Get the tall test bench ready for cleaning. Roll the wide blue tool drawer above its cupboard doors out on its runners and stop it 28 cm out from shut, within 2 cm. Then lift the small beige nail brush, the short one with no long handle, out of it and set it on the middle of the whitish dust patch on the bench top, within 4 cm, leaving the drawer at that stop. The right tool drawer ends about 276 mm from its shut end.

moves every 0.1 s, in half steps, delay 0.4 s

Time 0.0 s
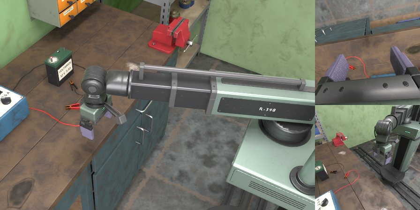C546 R472719435500600500456500410094e497670433

hold
B500504500
B500515500
B500529500
B500542500
B500552500
B500558500
B500560500
B500558499
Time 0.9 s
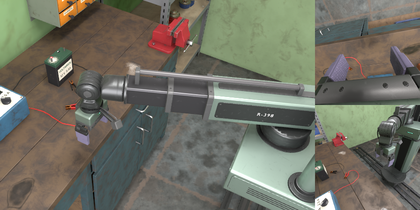C546 R468719427500600500456500410094e494670428

B500553499
B500544500
B500532500
B500518500
hold
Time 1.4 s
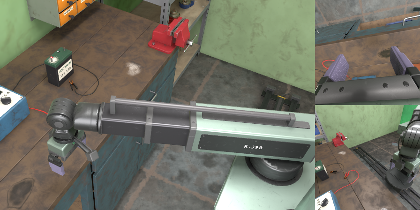C546 R454719399500600500456500410094e481670400

hold
hold
hold
hold
hold
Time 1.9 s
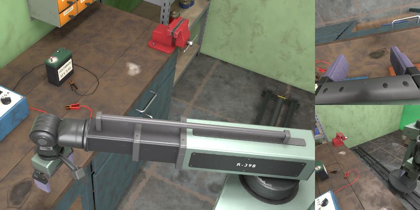C546 R449719388500600500456500410094e474670386

R509500515499506504500
R519500536496514509493
R531498559495522516500
R539498576494526520488
R543496583493530522500
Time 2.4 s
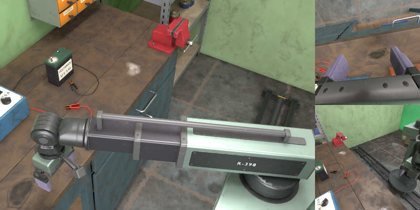C546 R449719389500600500456500410094e474670387

R542494585493530522490
R541492587493530522500
R542490590493530522496
R543488591495530523500
R544488593495530523495
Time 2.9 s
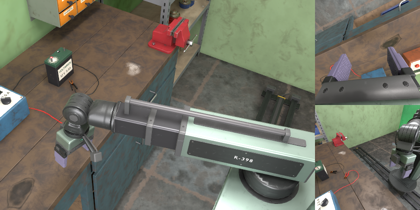C546 R459718407483598496437486424077e490670402

R544486596493530522500
R543486598494530520496
R543484598494528520500
R545482599494528520496
R545482599494528520500
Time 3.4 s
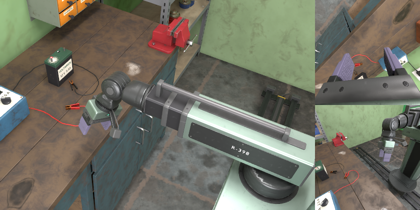C546 R471715432461592497424466445068e510670420

R545482599494528520495
R545482599496528521500
R548482598495528518497
R549482597495526518500
R548480598495526518496
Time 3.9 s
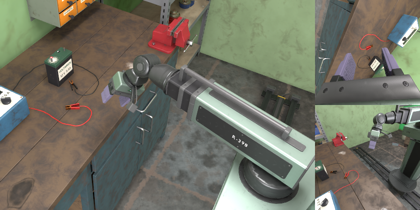C546 R483710459444583503421447470055e527670439

R548482598495526518500
R551480598493526517496
R552480596493526517500
R553480597496524517496
R553480597496524517500
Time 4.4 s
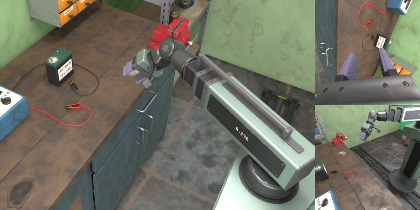C546 R496705486432572515427432493048e542670456

R554480596493524517497
R552482592495524516500
R549484585496522514500
R538488563498516511500
R524492540498510506500
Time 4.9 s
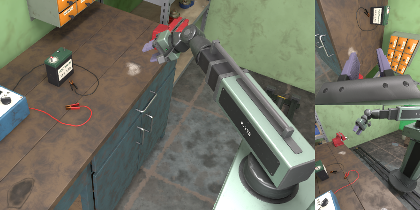C546 R511700512426561528440421513037e556670473

R510496518
hold
R500498500500500500500
hold
hold
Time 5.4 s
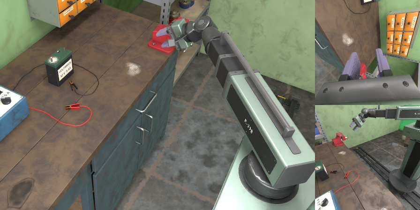C546 R522697529424554537451416524037e565670487

hold
R500504500
R500510500e498510499
R500518500e498518499
R500526500e498526499
R500532500e500532500
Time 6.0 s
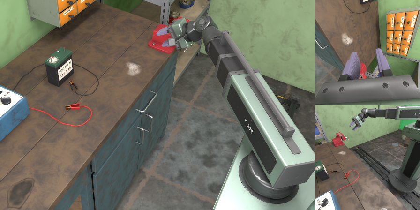C546 R522697529424554537451416523037e565670487

R500538500e498538499
R500546500e497542501
R500552500e497544501
R500556500e496544502
R500554500e497544501
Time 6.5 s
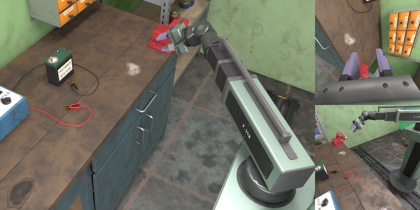C546 R522703529424554537451416524037e565676487

R500552500e497544501
R500550500e498544499
R500552500e498544499
R500550500e498544499
R500550500e498544499
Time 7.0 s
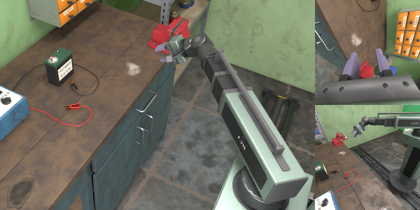C546 R522716529425556536450417524037e565688487

R500550500e500544500
R500550500e500544500
R500550500e498544499
R500552500e498544499
R500552500e498544499
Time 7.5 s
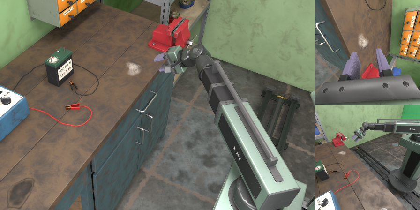C546 R522729529425556536450417524037e565700487

R500548500e500544500
R500548500e500544500
R500550500e500544500
R500550500e498544499
R500550500e500544500
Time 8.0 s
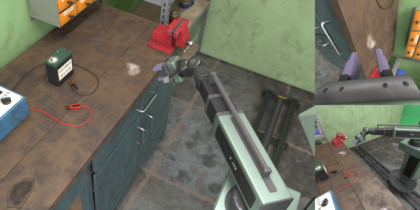C546 R522741529425556536450417524037e565713487

R500550500e500544500
R500552500e498544499
R500550500e500544500
R500550500e500544500
R500550500e500544500
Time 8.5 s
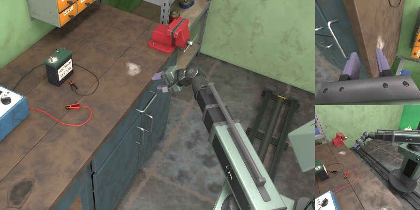C546 R522754529425556536450417524037e565725487

R500550500e500544500
R500550500e500544500
R500552500e500544500
R500550500e500544500
R500550500e500544500
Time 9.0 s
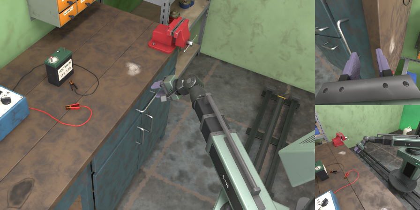C546 R522766529425556536450417524037e565738487

R500546500e501544498
R500538500e502544497
R500530500e502534497
R500520500e501522498
R500512500e500512500
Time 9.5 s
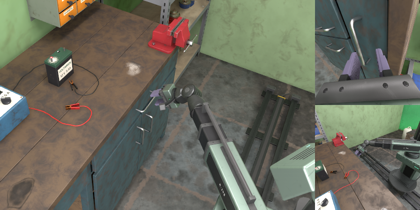C546 R522779529425556536450417524037e565750487

hold
hold
hold
R488506504498500496500
R475514510497500491500
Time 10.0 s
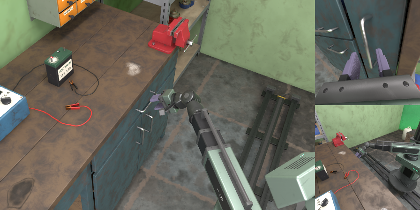C546 R522785529424554537451416524037e565758487

R470520513494500487500
R472524513491500485489
R479520510493500486500
R488514507497500491500
R493506503
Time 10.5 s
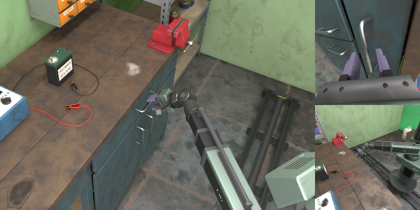C546 R518787531427558536447419525037e562758489

R497502501498500499500
hold
R500500500500500500474
hold
hold
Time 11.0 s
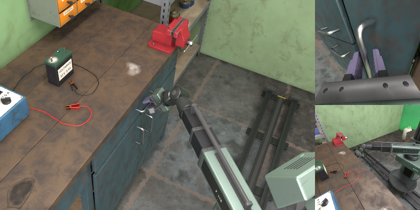C546 R514791533432566533440425529026e555758493

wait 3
R509500497
R518500490
R538500482
R554500473
R570500467
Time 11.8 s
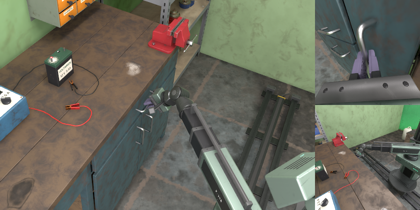C546 R514791533433566533440425528009e555758493

R577500462
R580500462
R580500462
R580500462
R580500462
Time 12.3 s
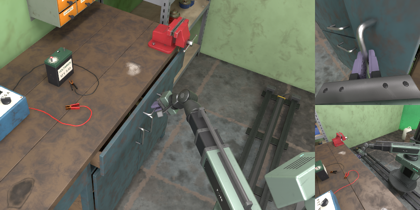C546 R524791528432566532440425528010e564758487

R579500463
R577500462
R576500464
R576500464
R576500464
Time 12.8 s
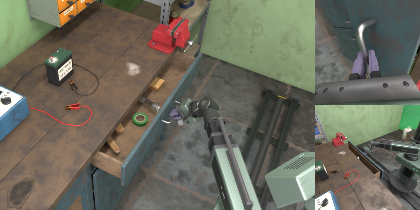C546 R546791517432566532440425528009e582758477

R574500465
R562500471
R548500479
R533500486
R523500491
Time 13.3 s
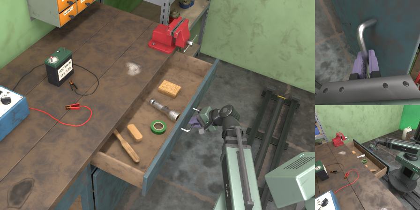C546 R566791507432566532440425528009e598758466

hold
hold
hold
R503500499500502500520
hold
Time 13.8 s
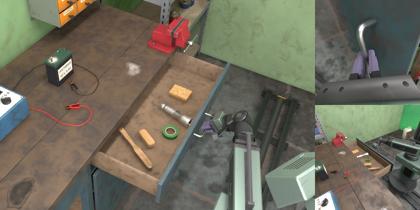C546 R578791502432566532440425528009e607758461

hold
hold
hold
hold
R503496499503502502500
R512488496504502508500
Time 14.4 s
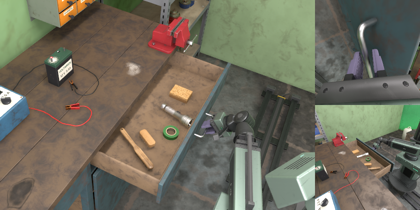C546 R579791501432566532441425529029e607758461

R520480492506500513500
R522478488507500514500
R518484490505500511500
hold
R501498498
hold
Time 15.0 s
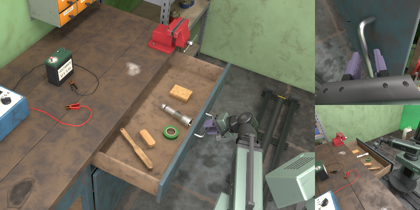C546 R581788500429561535445421527029e610758459

R500500500
hold
hold
R501500503
hold
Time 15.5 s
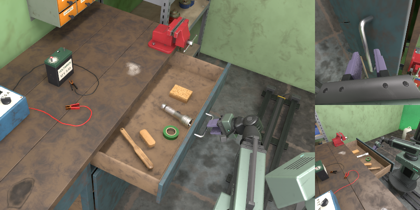C546 R583786499426557536449418525029e613758457

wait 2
R500496500
R500486500e500486500
R500472500e500474500
R500460500e500462500
R500448500e503456499
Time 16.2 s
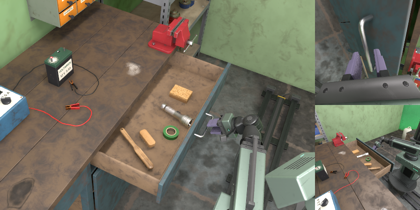C546 R583786499426557536449418525029e613758457

R500444500e504456498
R500446500e503456499
R500448500e503456499
R500448500e503456499
R500448500e500456500
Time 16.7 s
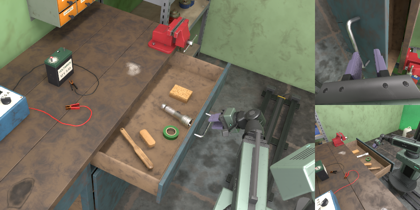C546 R583776499426556536450417525029e613750457

R500448500e500456500
R500450500e500456500
R500452500e500456500
R500458500e499456502
R500472500e499466502
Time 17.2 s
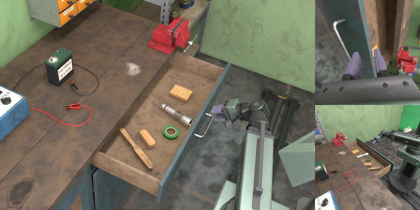C546 R583764499425555537450417524029e614738457

R500488500
hold
hold
hold
hold
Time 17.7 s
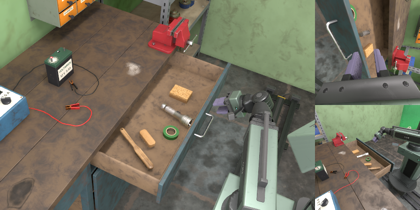C546 R583754499426557536449418525029e613726457

R480506506501494496503
R456514512500488488506
R434522516502482479500
R420528517502476475510
R412530514502474475500
R411530508502474475503
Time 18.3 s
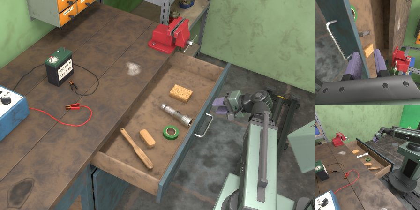C546 R582754500426558535447419524029e612726458

R412530502501476472500
R414528496501476472504
R417524491501474472500
R419524488501474472504
R424522484502474475500
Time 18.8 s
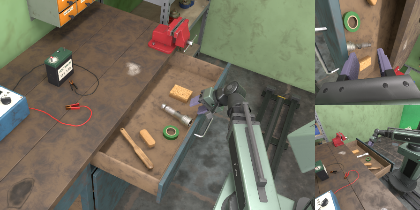C546 R560762504435573521427432509042e592726468

R431522478502474475503
R435520474500474474500
R438516474500474474504
R444514473501474472500
R450512470501476472504
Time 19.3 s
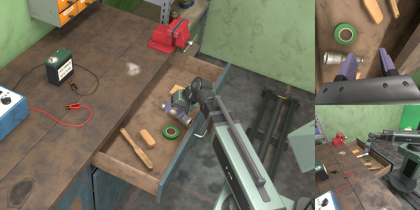C546 R537769501453588509412454489050e567726472

R459510471500476474500
R467508471500474474503
R476506475502474475500
R485504478501478477500
R494502487499484483500
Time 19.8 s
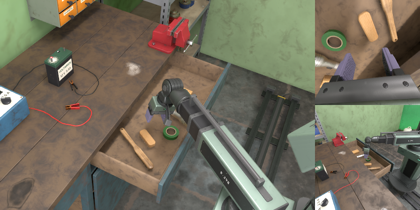C546 R521773494476597502409478466061e545726471

R500500493500490488500
R504500498
hold
hold
hold
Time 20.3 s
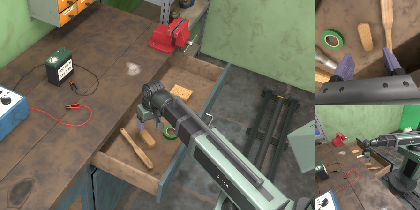C546 R515775487498600500415498447064e531726467

R500504500
R500516500e500516500
R500530500e500530500
R500544500e500538500
R500556500500498500500e500544500
R500558500e500544500
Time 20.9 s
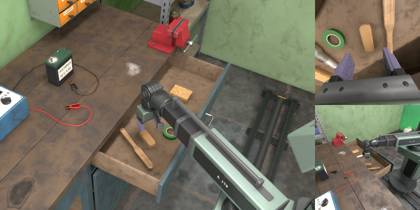C546 R516775487500600500416500446064e531726467

R500556500e500544500
R500558500e500544500
R500556500e500544500
R500554500e500544500
R500548500e500544500
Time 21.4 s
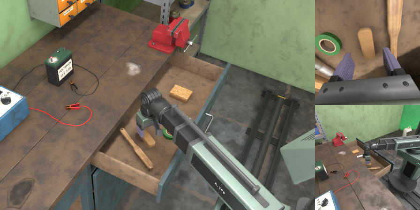C546 R516786487500600500417500445064e531737467

R500532500e500532500
hold
R500500500
hold
hold
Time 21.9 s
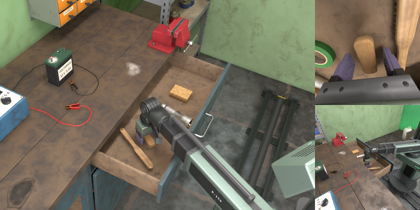C546 R516798487500600500417500445064e531749467

R500500500500500500460
R500500500500500500460
R500502500500500500460
hold
R500500500500500500460
R500498500500500500460
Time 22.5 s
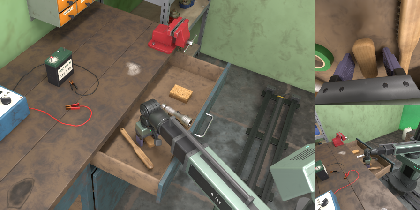C546 R516800487500600500417500445064e531751467

R500498500500500500490
R500500500500500500490
R500500500500500500490
hold
hold
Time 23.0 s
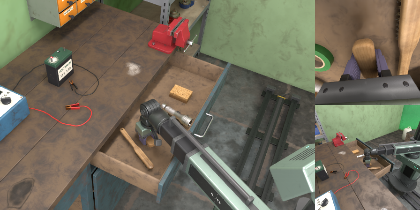C546 R516800487500600500417500445034e531751467

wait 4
R500492500e500492500
R500480500e500480500
R500466500e500466500
R500456500e500460500
R500448500e500456500
R500442500e500456500
R500442500e500456500
R500442500e500456500
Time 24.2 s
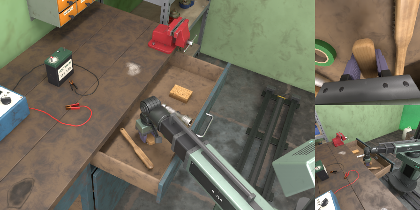C546 R516794487500600500417500445034e531747467

R500442500e500456500
R500444500e500456500
R500442500e500456500
R500444500e500456500
R500442500e500456500
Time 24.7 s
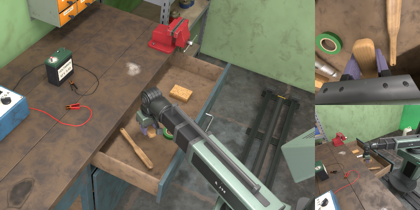C546 R516782487500600500417500445034e531734467

R500442500e500456500
R500442500e500456500
R500444500e500456500
R500444500e500456500
R500448500e500456500
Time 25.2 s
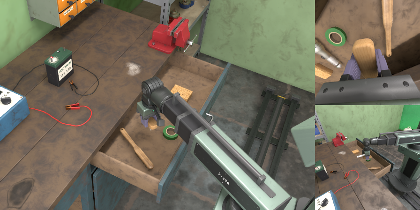C546 R516769487500600500417500445034e531722467

R500458500e500458500
R500472500e500474500
hold
hold
hold
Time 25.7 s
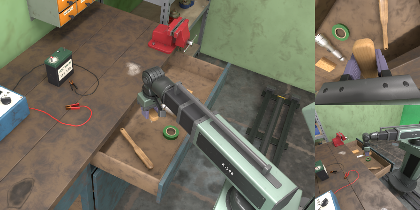C546 R516757487500600500417500445034e531709467

hold
R496500514
R490500534
R483500563
R479500587
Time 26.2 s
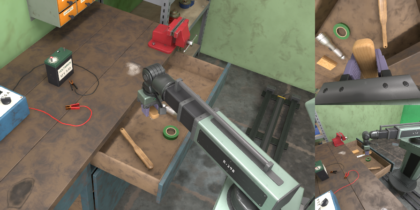C546 R516755487500600500417500445034e531706467

R475500601
R471500606
R473500607
R473500607
R474500605
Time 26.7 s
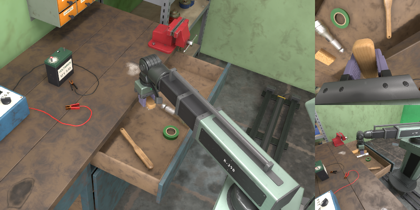C546 R512755503500600500417500445034e527706479

R472500604
R471500606
R472500604
R476500594
R479500579
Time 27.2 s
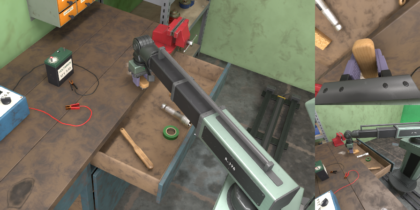C546 R504755532500600500417500445034e518706508

R485500555
R492500533
R497500515
hold
hold
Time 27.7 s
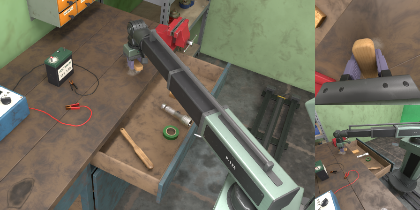C546 R497755557500600500417500445034e510706534

hold
R500510500e500510500
R500522500e500522500
R500526500e500526500
R500518500e500518500
hold
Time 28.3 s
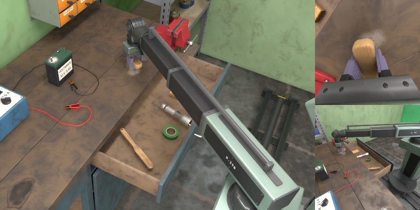C546 R497755560500600500417500445034e509706538

hold
R500498500500500500524
hold
hold
hold
hold
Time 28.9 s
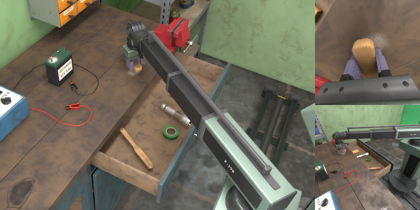C546 R497759560500600500417500445034e509710538

hold
hold
hold
R500498500
R500490500e500490500
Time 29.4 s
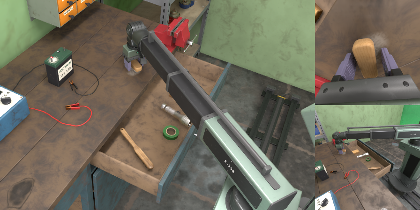C546 R497759560500600500417500445058e509710538

R500474500e500474500
R500458500e500462500
R500446500e500456500
R500444500e500456500
R500442500e500456500
R500444500e500456500
R500450500e500456500
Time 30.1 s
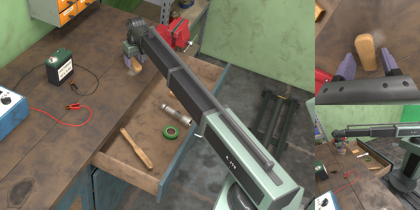C546 R497753560500600500417500445058e509705538

R500462500e500462500
hold
hold
hold
hold
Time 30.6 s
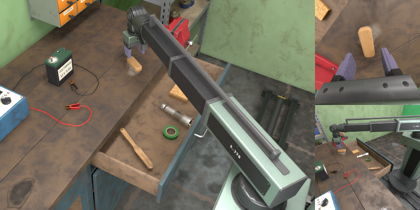C546 R497740560500600500417500445058e509693538

hold
hold
hold
hold
hold
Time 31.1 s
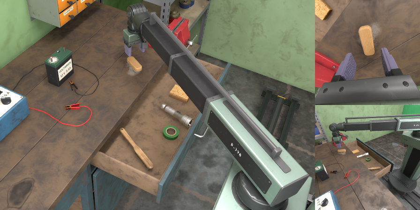C546 R497739560500600500417500445058e509690538

hold
hold
hold
hold
hold
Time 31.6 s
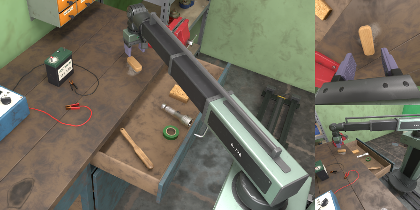C546 R497739560500600500417500445058e509690538

done
